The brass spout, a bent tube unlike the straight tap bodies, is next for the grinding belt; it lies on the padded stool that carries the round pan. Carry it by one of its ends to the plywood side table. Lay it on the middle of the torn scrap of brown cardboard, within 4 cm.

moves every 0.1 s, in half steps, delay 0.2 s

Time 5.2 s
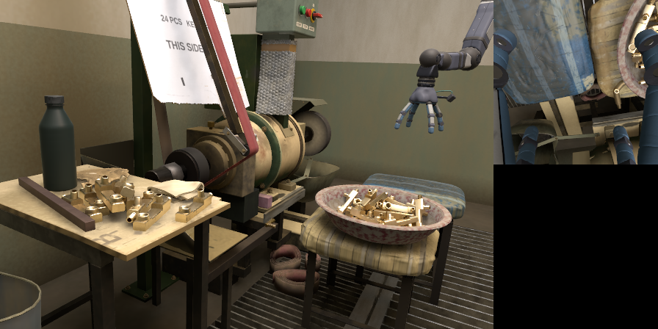C514 R670541603499600499400499495150t500414647i586500647m500586647r414500647e726475641

hold
R499504508500506500500t500504500i496500500m500496500r504500500
R500512520500516500500t500507500i493500500m500493500r507500500
R500518530500526500500t500510500i490500500m500490500r510500500
R502522536500532500500t500510500i490500500m500490500r510500500
R501522540500534500500t500509500i490500500m500490500r510500500
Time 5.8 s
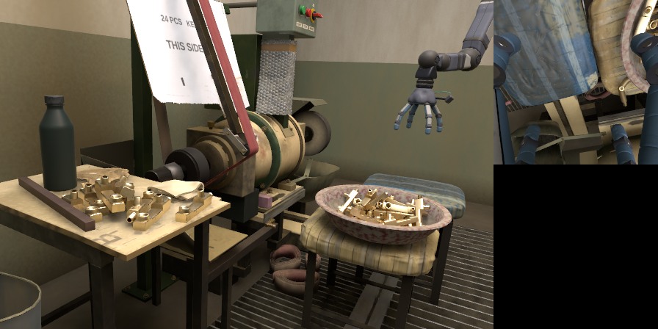C514 R670543606499600499400499503144t500420647i580500647m500580647r420500647e726476642

R501524542500536500500t500506500i490500500m500490500r510500500
R503524541500536500500t500505500i489500500m500489500r511500500
R505524541500536500500t500505500i489500500m500489500r511500500
R505524539500536500500t500507500i489500500m500489500r511500500
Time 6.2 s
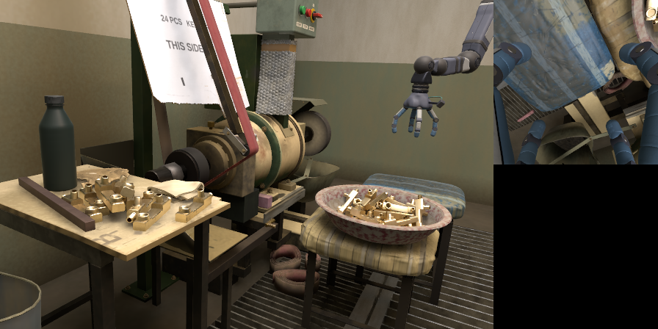C514 R670548615499600499404499529121t500430647i568500647m500568647r432500647e729478646

R505524539500536500500t500508500i489500500m500489500r511500500
R507524539500536500500t500508500i489500500m500489500r511500500
R509524539500536500500t500508500i489500500m500489500r511500500
R510522537500536500500t500508500i488500500m500488500r512500500
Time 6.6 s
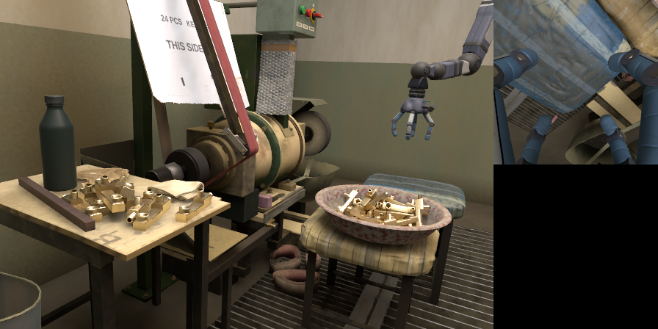C514 R671553624499600500416499554100t500439647i554500647m500554647r446500647e732480650

R512520538500536500500t500508500i488500500m500488500r512500500
R512520538500536500500t500509500i494500500m500494500r506500500
R514520538500536500500t500510499i495500499m500495499r505500499
R514520536500536500500t500511499
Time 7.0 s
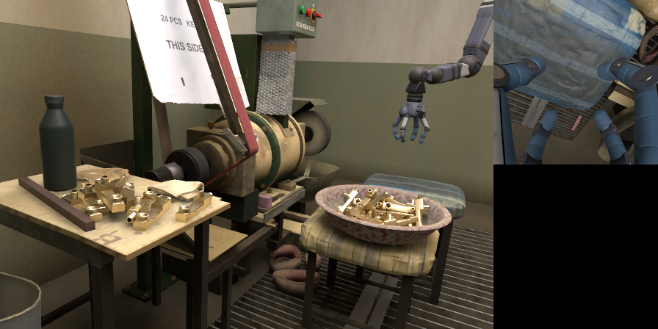C514 R674557632499600500434499575076t500449647i541500647m500541647r459500647e735482655

R516520534500536500500t500504499i493500498m500493498r507500498
R518520534500536500500t500513497i477500493m500477493r523500493
R518518534500536500500t500501501i500500501m500500501r500500501
R520518533500536500500t500502500i501500501m500501501r499500501
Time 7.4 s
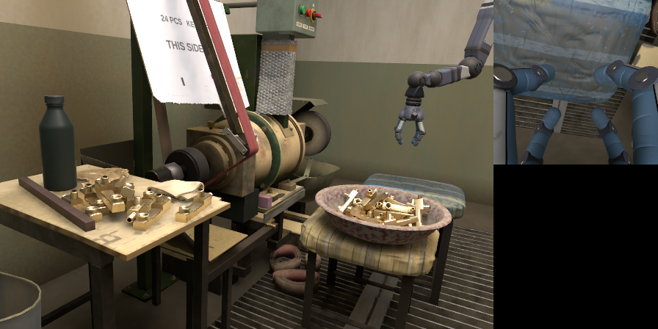C514 R677562640499600500457499590061t500459646i536500646m500536646r465500646e739483658

R518518532500536500500t500498501i512500503m500512503r488500503
R520518533500536500500
R520516531500536500500t500500501
R523516529500536500500
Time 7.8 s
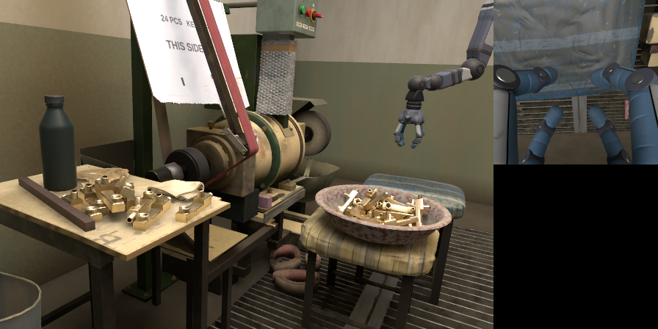C514 R681566647500600500483500599056t500463646i535500646m500535646r466500646e744484661

R523516529500536500500
R525516529500536500500
R525516527500536500500
R525516525500536500500
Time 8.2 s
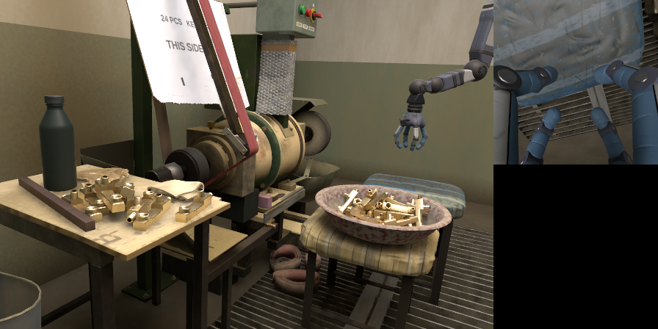C514 R686569654500600500511500599059t500462647i537500646m500537646r463500646e748485663

R525514525500536500500
R527514525500536500500
R527514523500536500500
R528514521500536500500
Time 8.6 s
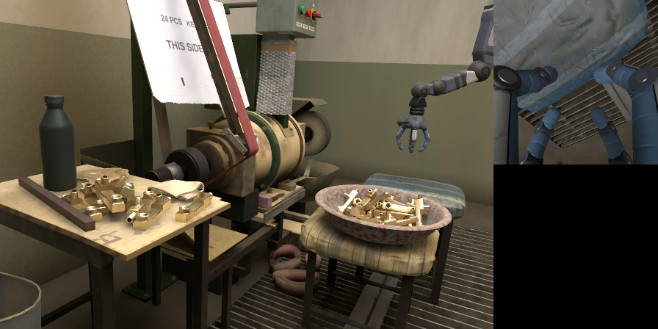C514 R692573660500600500538500593059t500462647i538500646m500538646r462500646e753486664

R528512521502534500500
R530512520502534500500
R530512518500536500500
R530512518500536500500
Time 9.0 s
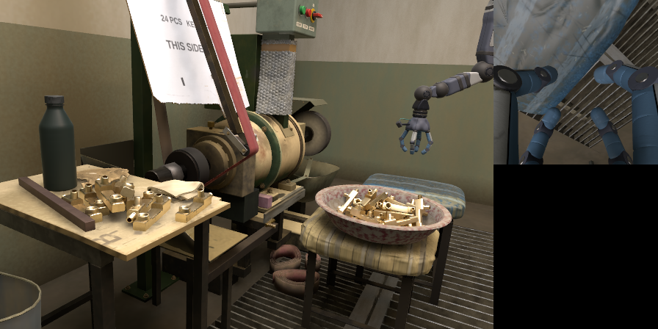C514 R698575665500600500561500579059t500462647i538500646m500538646r462500646e759486665

R528510517500536500500
R530510516500536500500
R530510516500536500500
R529510514500532500500
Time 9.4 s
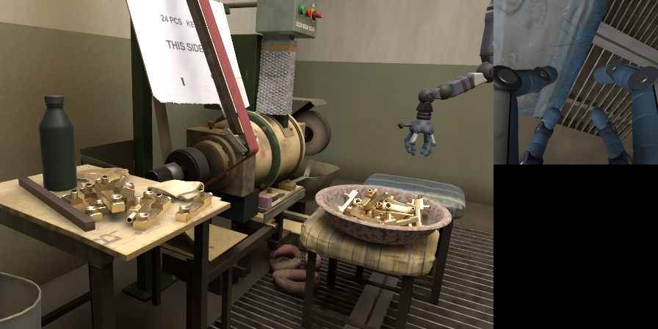C514 R704578668500600500580500559059t500462647i538500646m500538646r462500646e764486665

R521508509500526500500
R513504506500516500500
hold
hold
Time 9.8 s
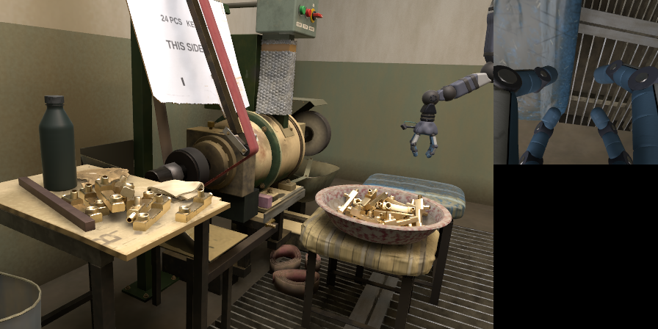C514 R710580671500600500592500540059t500462647i538500646m500538646r462500646e768486664

hold
hold
B502504500
B506510500
B511517500
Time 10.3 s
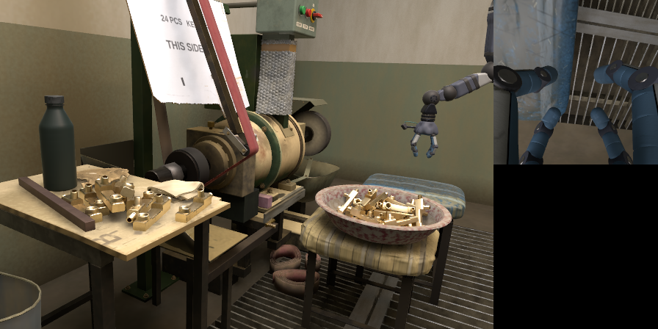C514 R710580671500600500592500539059t500462647i538500646m500538646r462500646e769486664

B516523500
B520530500
B523535499
B526540499
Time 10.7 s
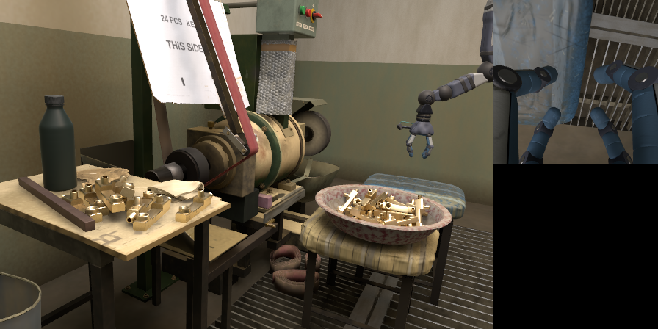C514 R701580667500600500592500539059t500463647i538500646m500538646r462500646e762486660

B529545499
B532550500
B534553500
B535555499
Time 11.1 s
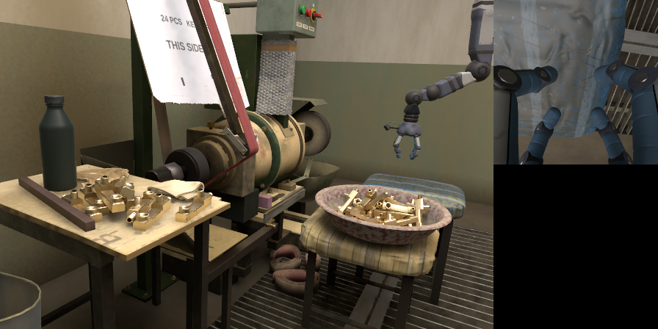C514 R682580657500600500592500539059t500463647i538500646m500538646r462500646e744486651

B537557499
B538559499
B539560500
B538559500
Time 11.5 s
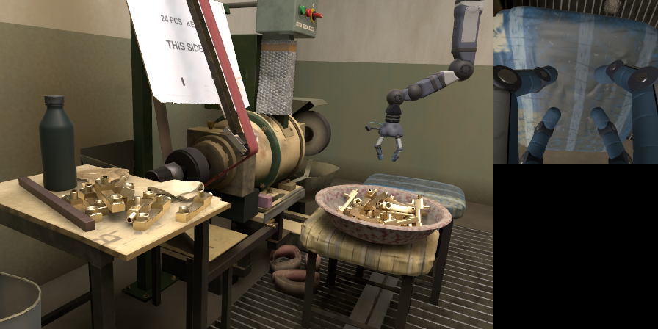C514 R656580643500600500592500539059t500463647i538500646m500538646r462500646e719486637

B538558499
B537557499
B535555499
B533551500
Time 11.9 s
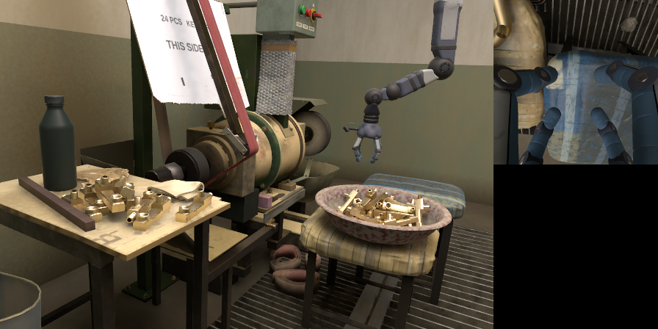C514 R629580629500600500592500539059t500463647i538500646m500538646r462500646e691486623

B530547500
B527543500
B524538499
B521532499
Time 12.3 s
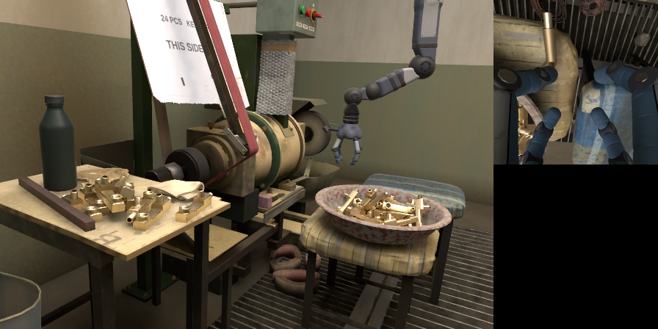C514 R606580617500600500592500539059t500462647i538500646m500538646r462500646e667486610

B518526500
B514520500
R502500500 B509514500
B504508500
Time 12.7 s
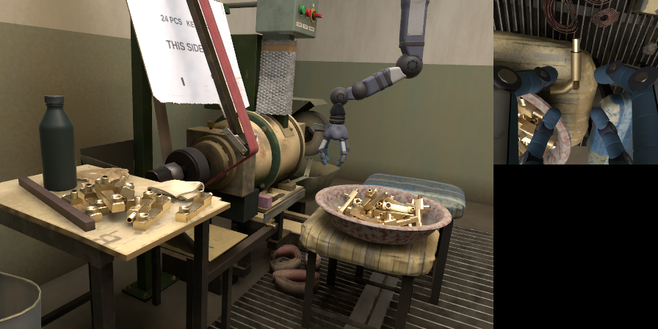C514 R591580609500600500592500539059t500462647i538500646m500538646r462500646e652486602

hold
hold
hold
hold
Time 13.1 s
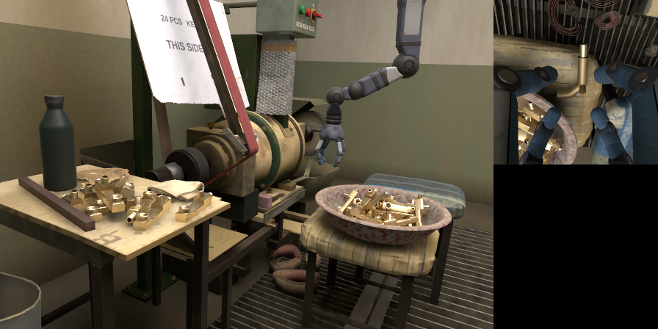C514 R589580608500600500592500539059t500462647i538500646m500538646r462500646e647486600

hold
R500504500
R500516500e500516500
R500534500e500534500
R500546500e498544500
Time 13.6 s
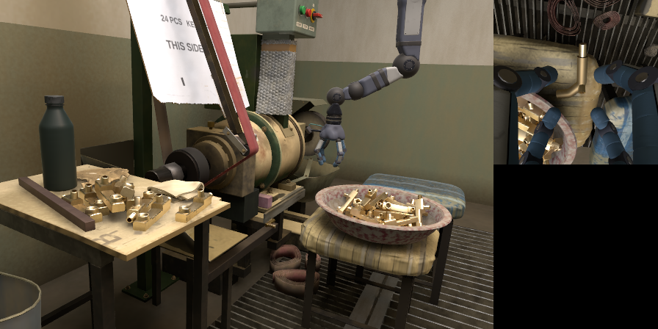C514 R589580608500600500592500538059t500462647i538500646m500538646r462500646e647486600

R500552500e496544502
R500548500e498542500
R500542500e500540500
R500534500e504540500
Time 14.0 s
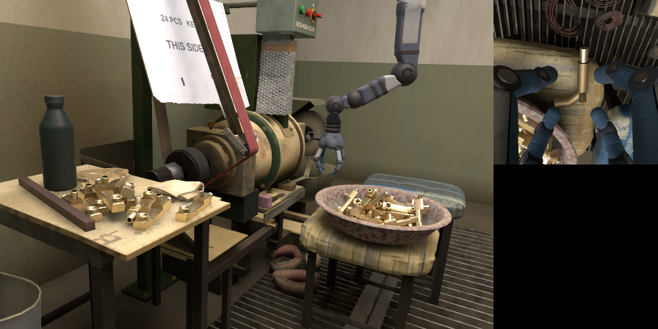C514 R589590608500600500592500538059t500462647i538500646m500538646r462500646e647494600

R500522500e508536499
hold
hold
hold
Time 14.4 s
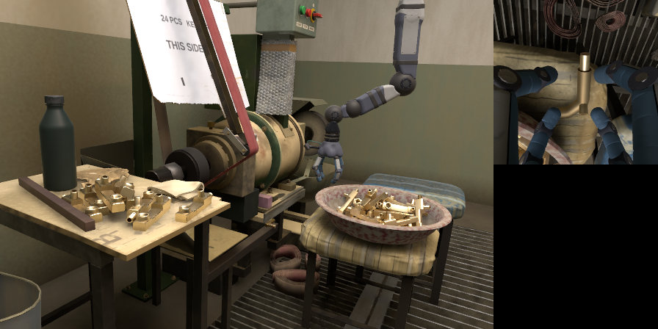C514 R589597608500600500592500538059t500462647i538500646m500538646r462500646e647503600

hold
hold
R502514504
R503530508
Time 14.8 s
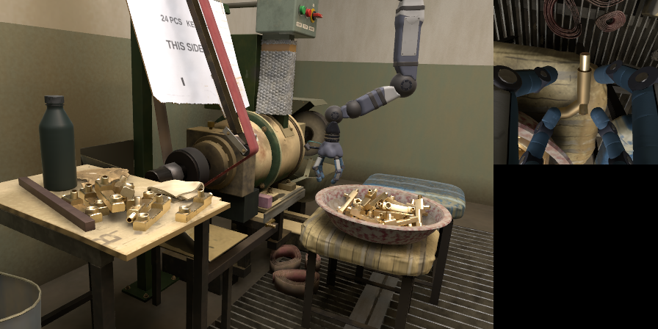C514 R589597608500600500592500538059t500462647i538500646m500538646r462500646e648503600

R503544510
R503550510500502500500
R503548510
R503542508
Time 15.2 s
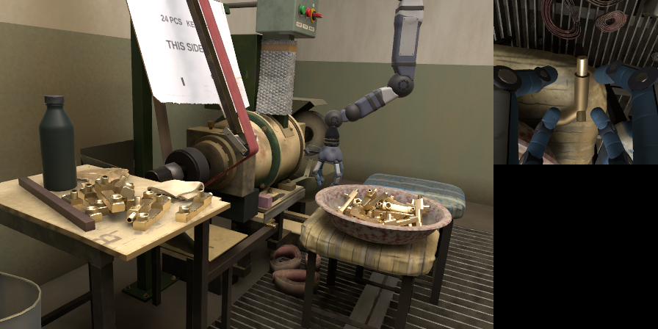C514 R589603609500600500592500539059t500462647i538500646m500538646r462500646e645503600

R502536504
R500530502t500501499i499500500m500499500r501500500
R500522502t500504499i497500499m500497499r503500499
R500514500t500507498i491500498m500491498r509500498
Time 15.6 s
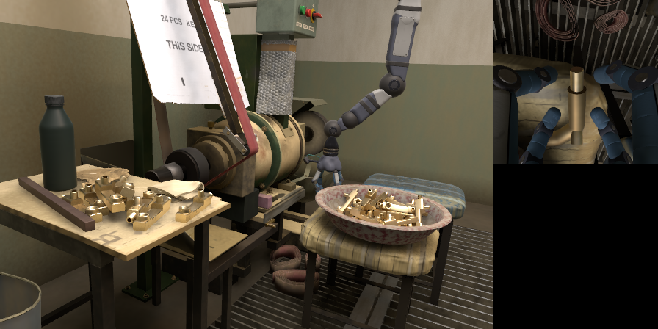C514 R590612611500600500593500538059t500462647i538500646m500538646r462500646e637504601

R500506500t500500501i499500500m500499500r501500500
Rt500498501
hold
Ri502500501m500502501r498500501
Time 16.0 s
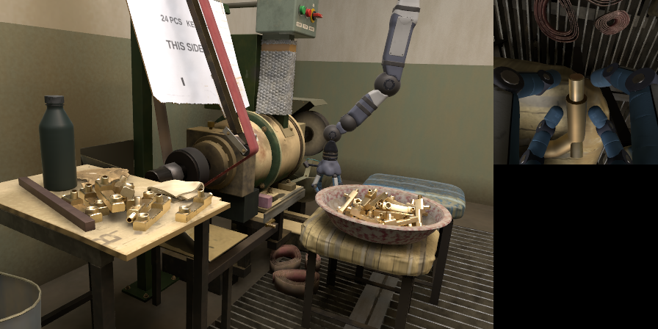C514 R590616611500600500593500538049t500467646i532500645m500532645r468500645e634503602

Rt500502500i499500501m500499501r501500501
Rt500504500i496500501m500496501r504500501
R502500498502500498500t500506498i493500498m500493498r507500498
Rt500501500i499500500m500499500r501500500
R500500500t500503500i497500500m500497500r503500500
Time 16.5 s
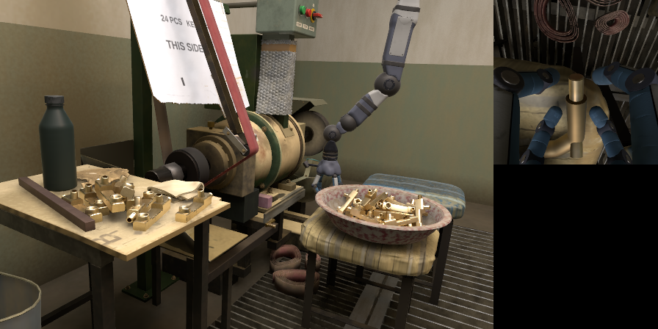C514 R590616611500600500593500538052t500466647i534500647m500534647r466500647e634503602

Rt500505501i495500501m500495501r505500501
Rt500506500
Rt500505500i495500500m500495500r505500500
Rt500505500i494500500m500494500r506500500
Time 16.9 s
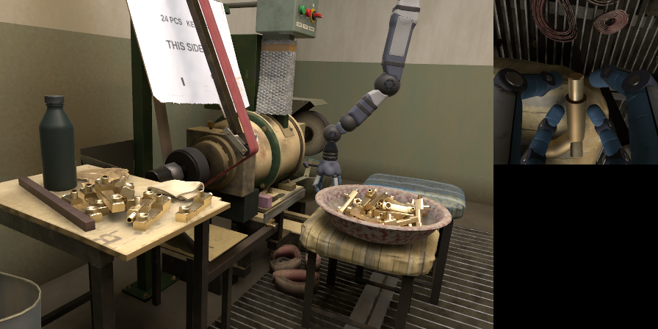C514 R590616611501600501593499538043t500471646i530500647m500530647r470500647e634503602

Rt500507497i489500495m500488495r512500495
Rt500514493i478500489m500477489r523500489
Rt500513493i479500488m499476487r524501487
Rt500507496i487500494m497484492r515503492
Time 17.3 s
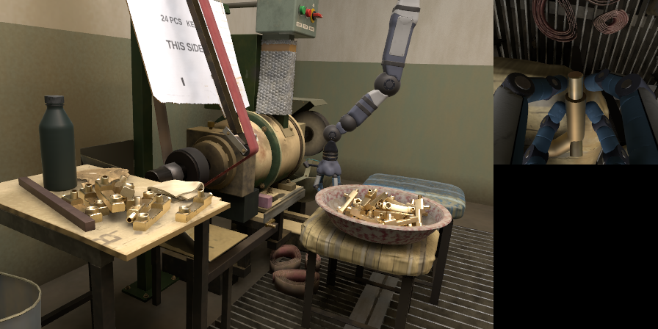C514 R590616611501600501593499538031t500478646i522500646m501525647r475499647e634503602

Rt500506497i487497494m494485493r514506493
Rt500507496i486496493m494484492r515507492
Rr516508492
Ri486496493
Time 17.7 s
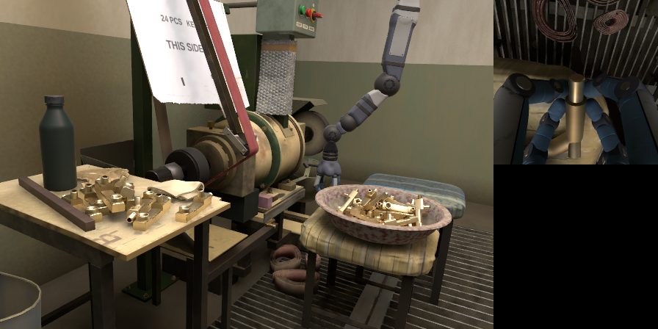C514 R590616611500600501593499538022t500482643i518502643m504520645r480495644e634503602

hold
Ri486495493m493484492r516509492
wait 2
R500496500t500507497i486494493m492483491r516510492
R498492502
R497484506
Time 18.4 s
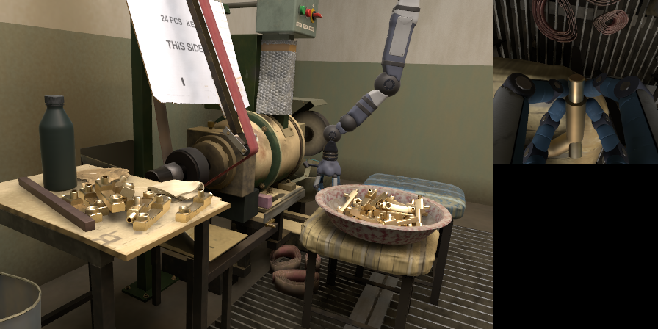C514 R590616611501600501593499538022t500482643i518502643m504520645r480496644e634503602

R495478509i486493493m491483491r517511491
R497478508498490500500
R499476506498480502500
R497470506500472502500t500509495i484493491m490480489r520512488
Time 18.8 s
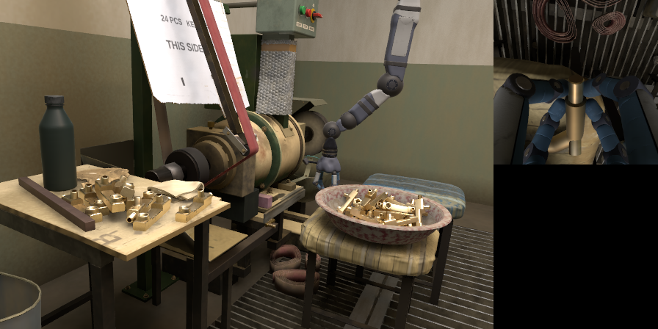C514 R589612612500600501592499539022t500482643i518501643m504520645r480496645e636503602

R498464504500466502500t500511494i481493489m490477487r523512486
R496458504500464502500t500513493i478493487m490475484r526512484
R498452502502464502500
R500446500504464504500
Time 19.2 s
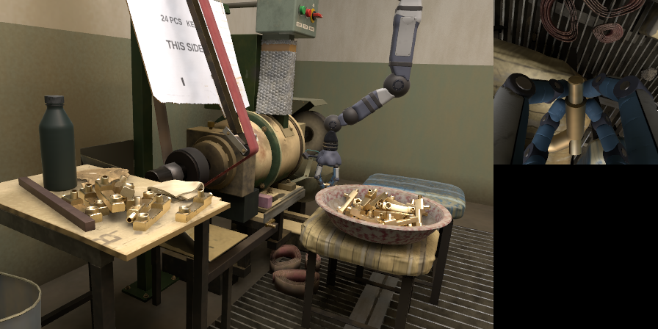C514 R589605613498600500581502558022t500482643i517501643m503520645r480496645e642503600

R500440496503464508500i479492488r526513484
R499432492505464511500
R496428485505466513500
R494426477504468515500i479491488m489475484r526514483
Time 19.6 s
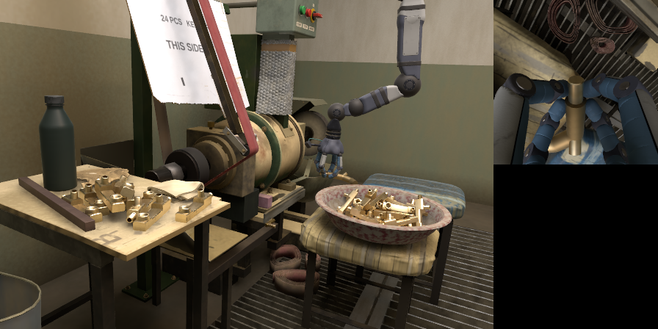C514 R588593613493600501562503578021t500483643i517501643m504520644r480496645e651503598

R493424473506468517500
R492424467506470519500
R490424463504472523500
R491424459501472524500t501512493i480490488m488475484r527515482
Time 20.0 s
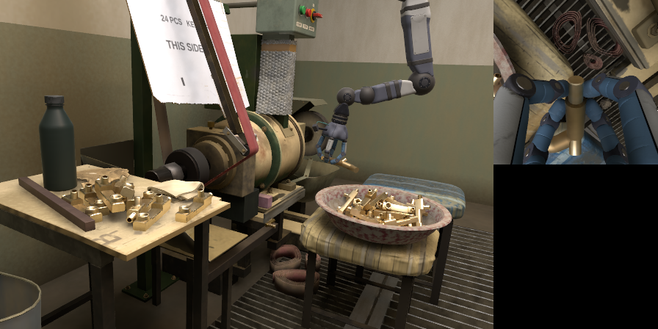C514 R587576608480598503540506591021t500483643i517501643m504520644r480497645e663500597

R491426457501472524500
R487426454501474524500
R485426452499474524500
R486428448497474526500t501512494i480489488m487474484r527516482
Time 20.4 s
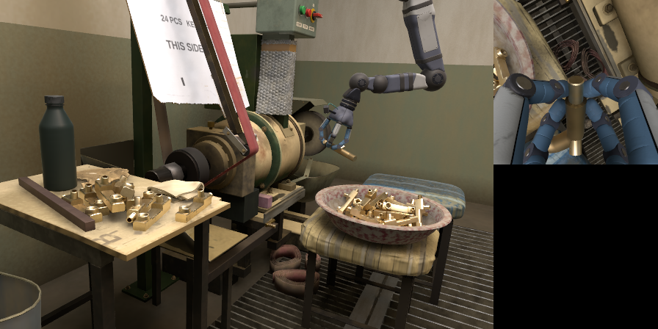C514 R584560599462593498519510598021t500483643i517501643m503520644r480497645e674496600

R484430442495474526500
R481432437493474523500e508494515
R475434433493472523500e497500510
R472436426491472523500t501512493m486474483r526517482e486506517
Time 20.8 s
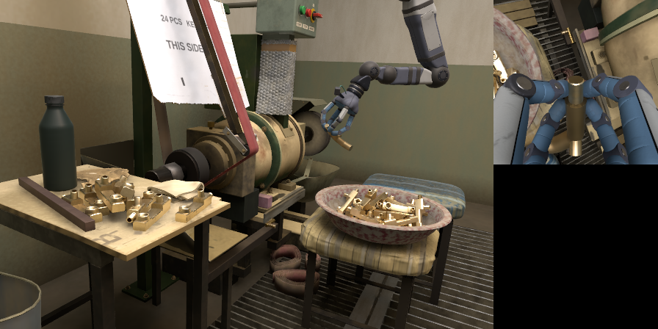C514 R580544587447584487497513599021t500483643i517501643m503520644r480497645e679493607

R472438422491472523500e473512523
R469442420492472521500e458516534
R465446416492474521500t501512494i480488489m485474483e441520542
R463448413492476519500e432522533
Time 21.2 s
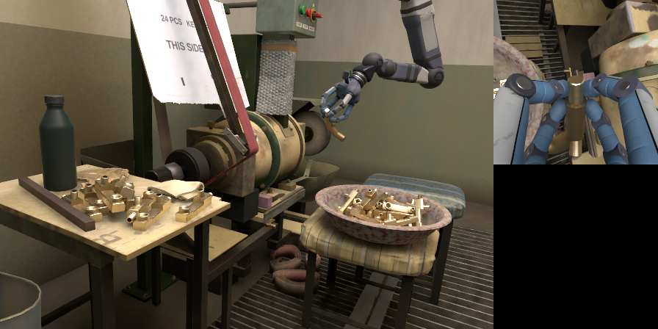C514 R574530571437572471474516595021t500483643i517501643m503520644r480497644e677494610

R467454416494478519500e435522507
R470462428496480516500t501512493i481487488r527518481e447516490
R478474447499486512500e459512485
R487486470499492506500
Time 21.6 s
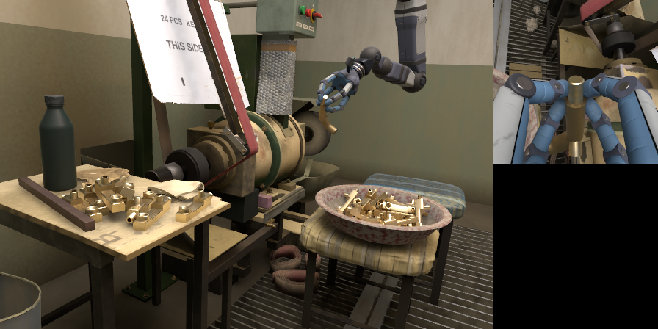C514 R566519552434561456455516588021t500483643i517501643m503520644r480497644e663499616

hold
hold
Rt501512494m484474483r527518482
hold
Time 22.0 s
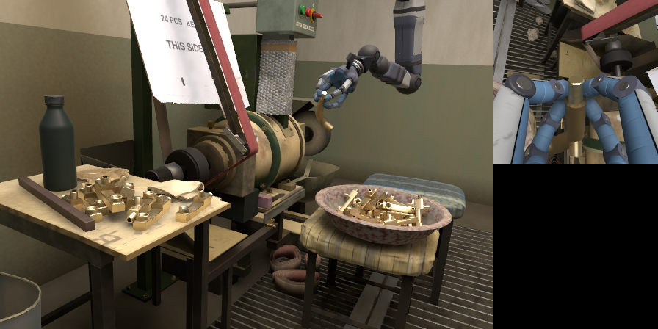C514 R564516547434558452451515586021t500483643i517501643m503520644r480497644e657501614

B500503500
B501510500
Rt501512494i481486489m483474483 B503517500
B505524500
B506531501
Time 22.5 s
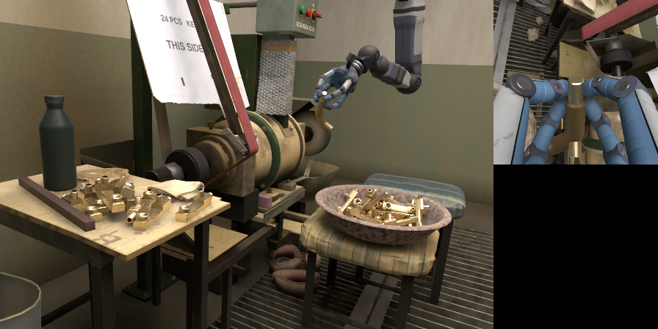C514 R564516546434558452451515586021t500483643i517501643m503520644r480497644e657501612

B506538501
B507544500
Rt501512493i481485488 B508549500
B509553501
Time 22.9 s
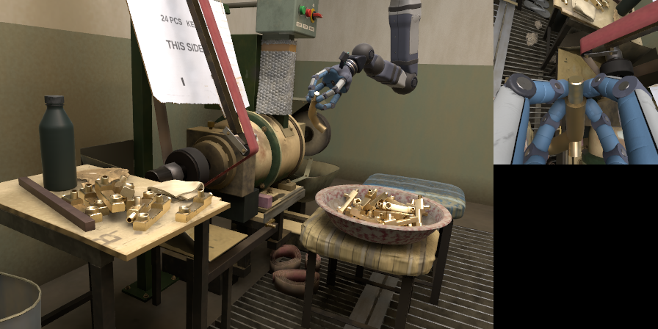C514 R555516535434558452450515586021t500483643i517500643m503520644r480497645e648500602

B510558501
B511562501
B511565501
B512567501
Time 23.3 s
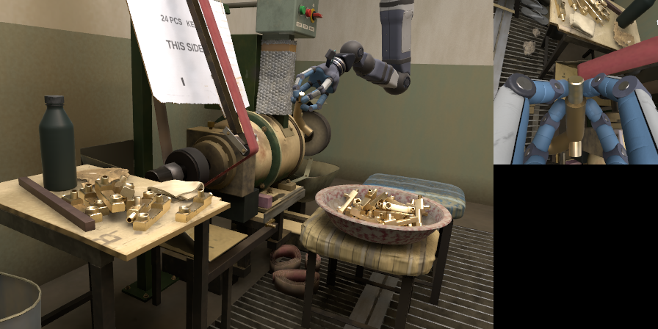C514 R540516517434558452450515586021t500483643i517500643m503520644r480497644e633500584

B512569501
B512571501
B512571501
B512570500
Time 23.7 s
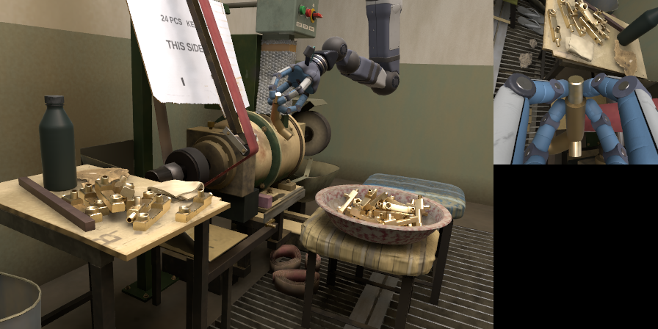C514 R522516494434558452450515585021t500483643i517500643m503520644r480497644e614500561

B512569500
B512568501
B511565501
B510562501
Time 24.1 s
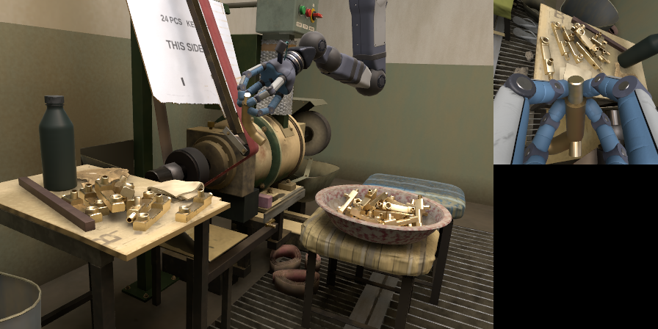C514 R502516469434558452450515585021t500483643i517500643m503520644r480497644e595501537

B510558501
B510554501
B509549500
B507543500
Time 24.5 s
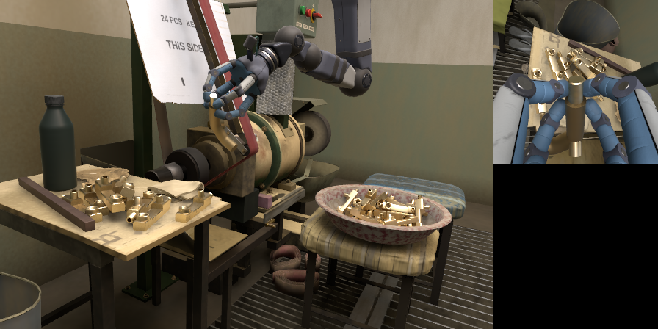C514 R485516447435558451450515585021t500483643i517500643m503520644r480497644e577501515

B506537501
B505531501
B504525500
B503518500
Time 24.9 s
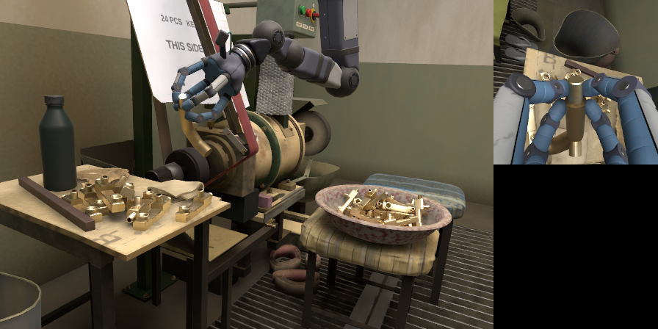C514 R472516432435558451449515585021t500483643i517500643m503520644r480497644e565501500

B502511500
hold
Rt501512493i481484488
Rt501512493
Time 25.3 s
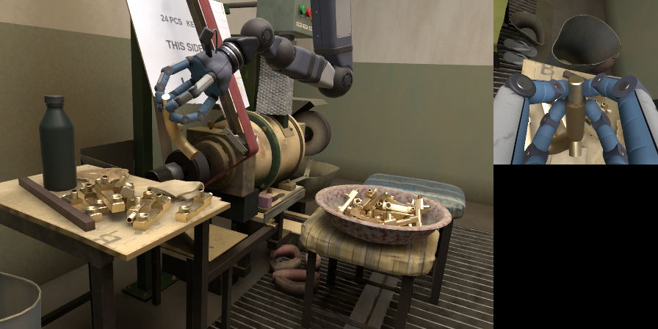C514 R467516425435558451449515585021t500483643i517500643m503520644r480497644e559501493

Rt501512493
Rt501512493
Rt501512493
Rt501512494
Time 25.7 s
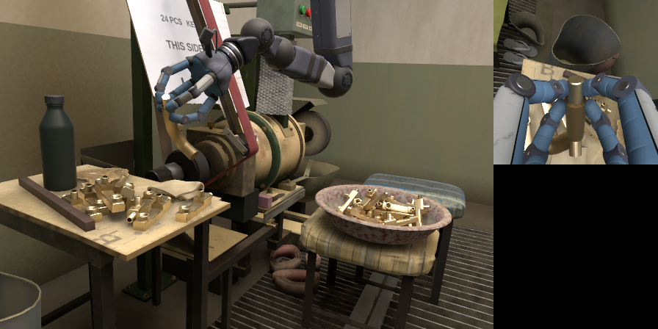C514 R467516425435558451449515585021t500482643i517500643m503520644r480497644e559501493

Rt501512494
Rt501512494
Rt501512493
R500500502502500500500t501512493r527518481
R493500509507498505500t501512493
R488502517515494512500t501512494
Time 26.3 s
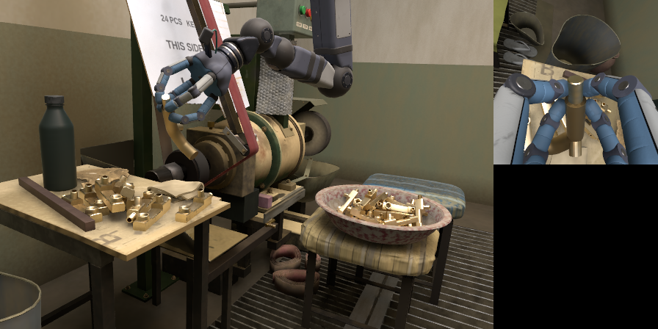C514 R467516425435558451449515585021t500482643i517500643m503520644r480497644e559501493

R483504524524490515500t501512494
R480504528528488516500t501512494
R478504530530488516500t501512493
R478504532530488516500t501512493
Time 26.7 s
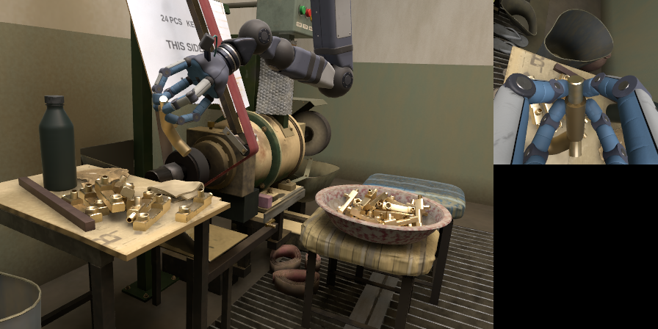C514 R464517429432558455444499583022t500482643i517500643m503520644r480497644e560500493

R478504532531486514500t501512493
R478506532533486514500t501512494
R478506530533486512500t501512494
R478506530531486512500t501512494
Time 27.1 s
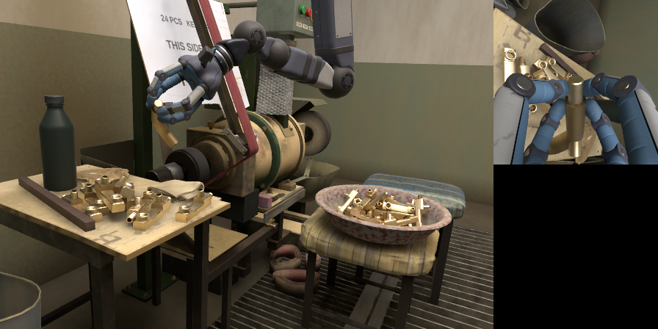C514 R459518436430560462438474574021t500482643i517500643m503520644r480497644e560501491

R476508531531488512500t501512493
R478508533533486510500t501512493
R478508532533486508500t501512493
R478508532531486508500t501512494
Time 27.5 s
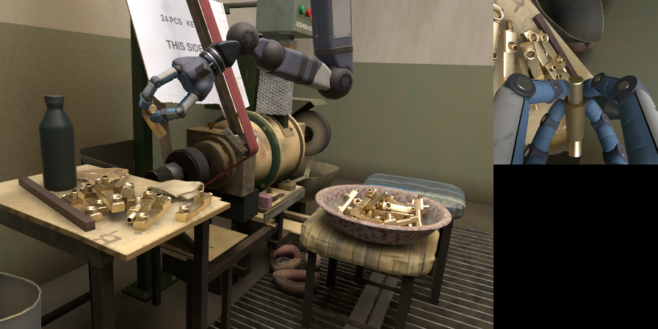C514 R455520442428562468434453558021t500482643i517500643m503520644r480496644e558501489

R478510532533484508500t501512494
R478512533533484508500t501512494
R476512533532484506500t501512494
R478512533532484504500t501512493
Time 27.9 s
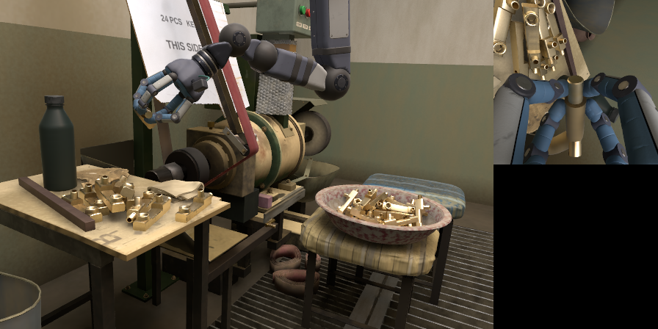C514 R450522449427564475432437537022t500482643i517500643m503520644r480496644e556502486

R478514533534484504500t501512493
R476516533534482502500t501512493
R478518533532482502500t501512494
R475520535530482500500t501512494
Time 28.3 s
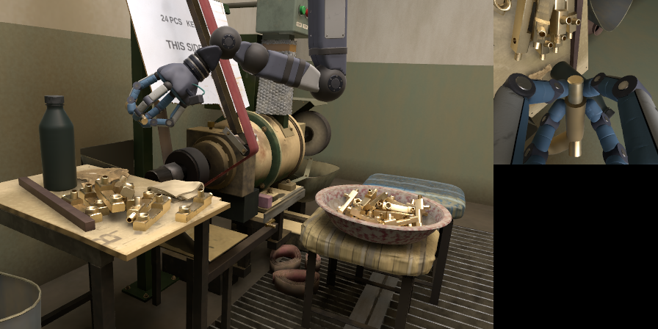C514 R445526456428567482431429512021t500482643i517500643m503520644r480496644e553503484

R477524535531482498500t501512494
R473526535532482498500t501512494m482475483
R473530535531482496500t501512493
R473534537529482492500t501512493
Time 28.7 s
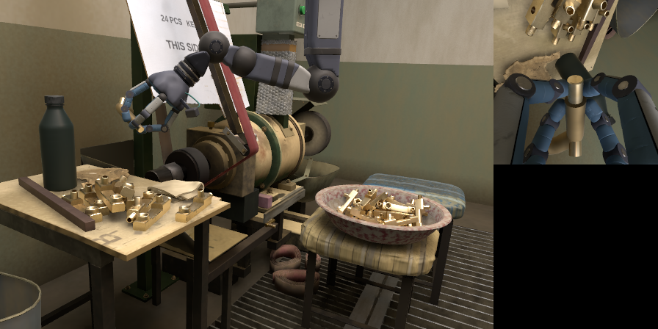C514 R440531463430571488431429485022t500482643i517500643m503520644r480496644e548503481

R469538540530482490500t501512493
R465540540528480487500t501512494
R463546540524482483500t501512494
R461550539521484478500t501512494
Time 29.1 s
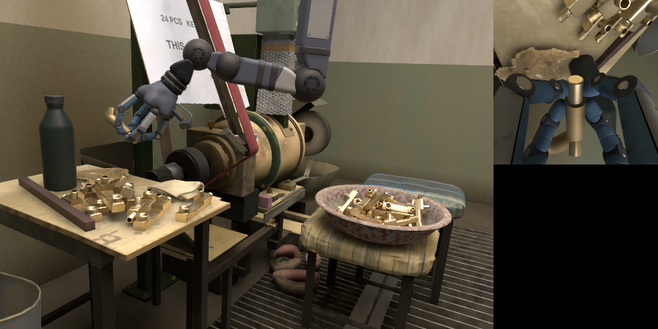C514 R434539471437577494431440460022t500482643i517500643m503520644r480497644e540503480

R464544532515488480500t501512494
R473534525510494483500t501512494
R488518513505498491500t501512494
R498504504t501512493
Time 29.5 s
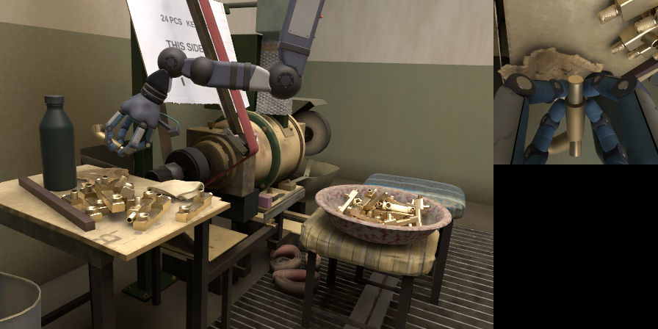C514 R426550479449586499428457446022t500482643i517500643m503520644r480497644e526502480

Rt501512493
Rt501512494
R498502500500500500500t501512494
R491512505501500490500t501512494
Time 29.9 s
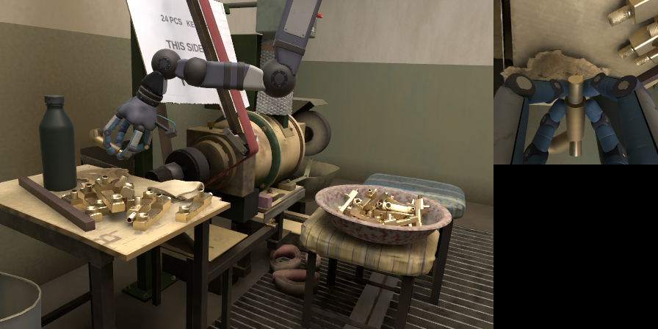C514 R425551480452588500427460445022t500482643i517500643m503520644r480497644e522501480

R482520512502500482500t502512494
R474526515501500474500t502512494
R478534515500500470500t502512493
R480536514500500470500t502512493
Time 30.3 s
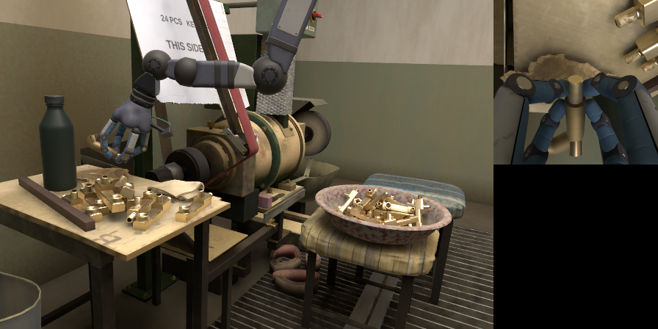C514 R423555481460592500424467444022t500482643i517500643m503520644r480497644e517500480

R485534510500500470500t502512494
R489528507501500474500t502512494
R493524505500500480500t502512494
R498520502500500486500t502512494
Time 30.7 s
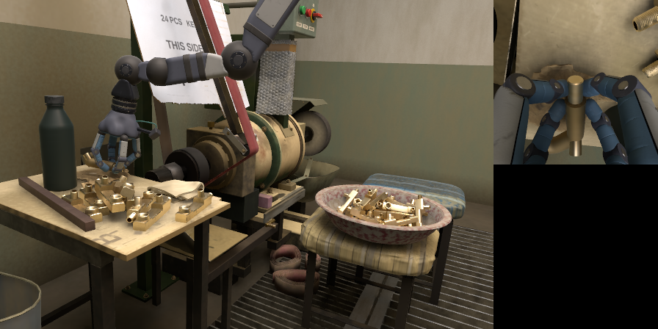C514 R420563484483599500418486444022t500482643i517500643m503520644r480497644e499492482

R500512504499500492500t502512494
Rt502512494
R502504500t502512494
Rt502512494
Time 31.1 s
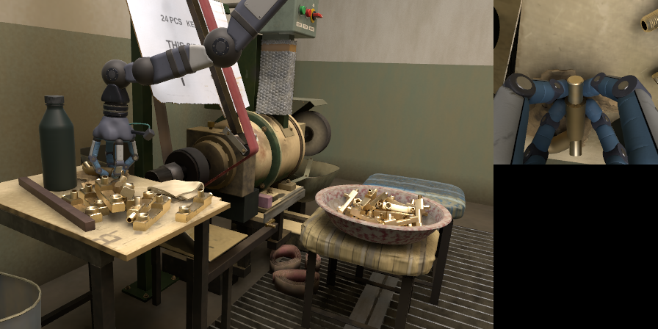C514 R419566484493600500417494444021t500482643i517500643m503520644r480497644e489485482

Rt502512494
R502506500500500500500t501508496i485494492m490479488r522510487
Rt500502499i496497499m497494498r506503498
Rt500499500i500499500m499500500r499500500
R502504500i500499500m499500500
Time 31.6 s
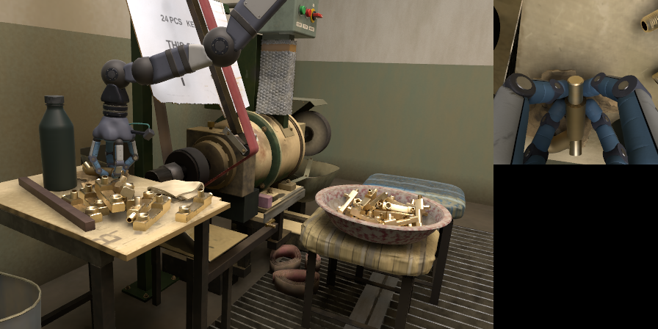C514 R419566484493600500417494444021t500483643i517500643m503520644r480497644e488485483

Rt500499500i500499499m499500499
Rt500498500i500499499m499500499r499501500
Rt500496501i503498499m498503499r497501500
Rt500488503i510498501m497509501r490503501
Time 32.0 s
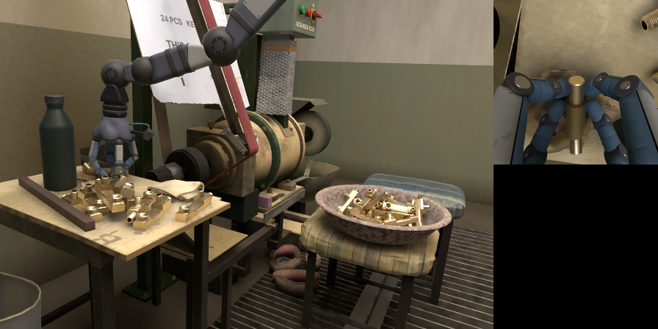C514 R419566484493600500417494444024t500482642i519501644m504522645r478496645e488485482

Rt500484504i513498502m496511501r488504501
Rt500482505i512500503m496510502r492503502
Rt500483505i506500502m498504501
Rt500484505i502501501
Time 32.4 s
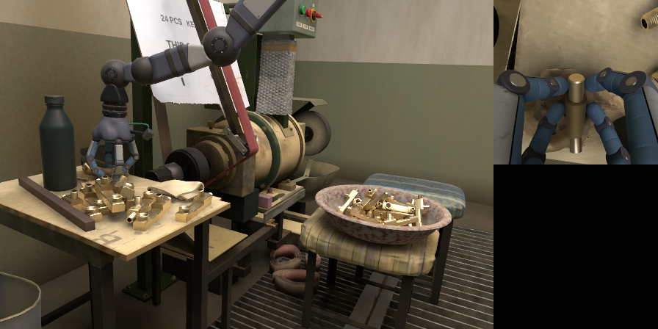C514 R419566484493600500417494444037t500476643i527499644m502529645r471498645e488485482

R508504501500500502500t500485504
R510486499501500510500t500486504
R515466496501500520500
R515448490502500531500t500503500
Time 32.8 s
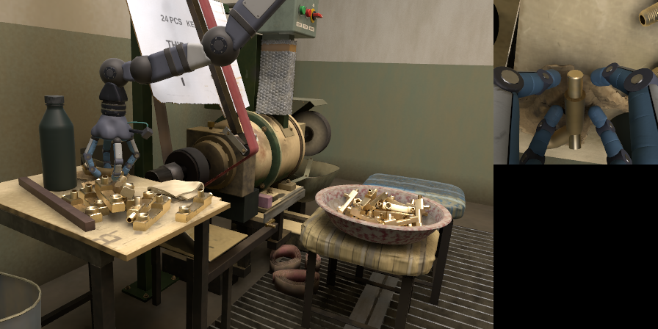C514 R418565484492600500417493444052t500465646i533500646m500533646r467500647e488485482

R516442488502500536500t500510498
R524446485499500538500t500510498
R533450480498500536500t500502499i504500501m500504501r496500500
R543454475498500536500t500495499i508500500m500508500r492500499
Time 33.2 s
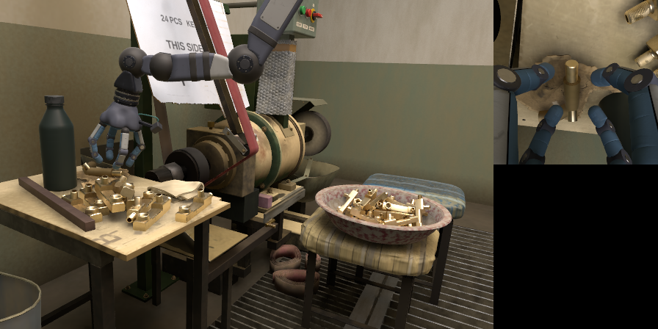C514 R421555483472596501420478444057t500460648i533500646m500533646r467500647e505495481

R554456472497498538500t500491500i511500500m500511500r489500500
R568458474495498538500t500490500i512500500m500512500r488500500
R574458475494498535500t500490500i511500500m500511500r489500500
R580458474492498535500i508500500m500508500
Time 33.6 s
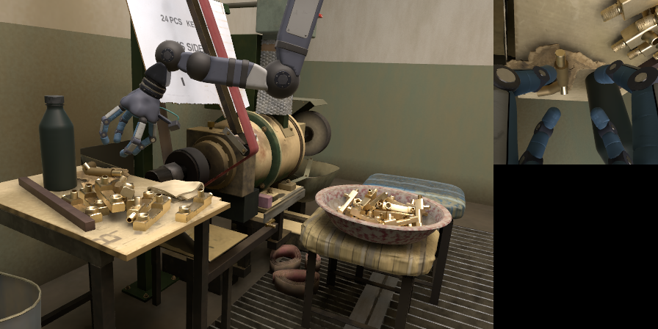C514 R429545478448585499429456444064t500460647i539500647m500539646r461500646e528502480

R580458474492498533500t500496500
R571464479492498529500
R552474486493498521500
R527486493497498512500
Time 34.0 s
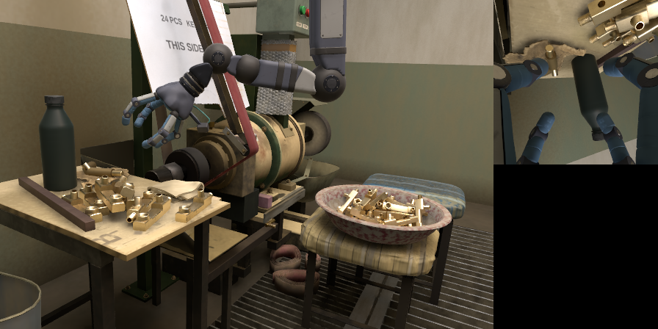C514 R445536473428569495443437447084t500450647i550500647m500550646r450500646e556502482

R509494495
R500498498
hold
hold
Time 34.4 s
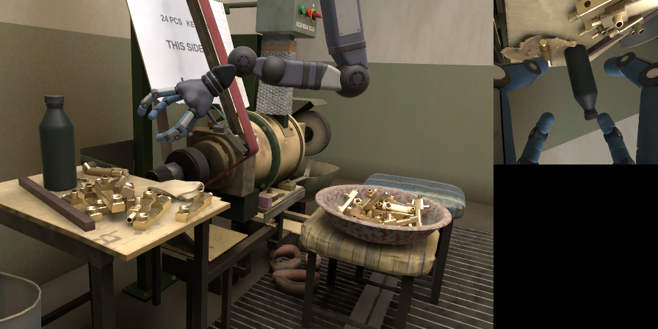C514 R452532471422562492451430448085t500450647i551500647m500551646r450500646e567499483

hold
hold
hold
hold
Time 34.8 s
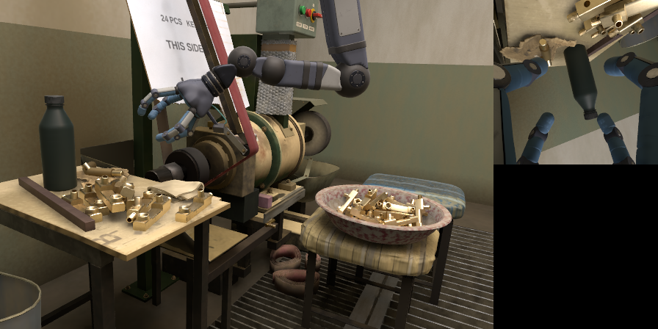C514 R452532471422562492451430448085t500450647i551500647m500551646r450500646e567499483

hold
hold
hold
hold
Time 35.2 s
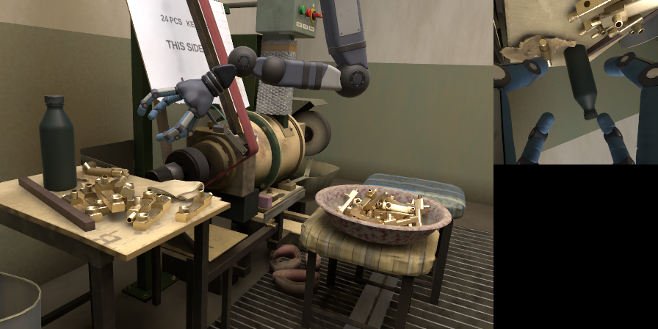C514 R452532471422562492451430448085t500450647i551500647m500551646r450500646e567499483

hold
hold
hold
hold
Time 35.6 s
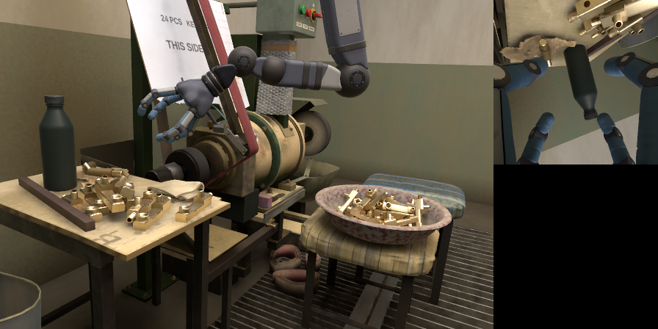C514 R452532471422562492451430448085t500450647i551500647m500551646r450500646e567499483

done
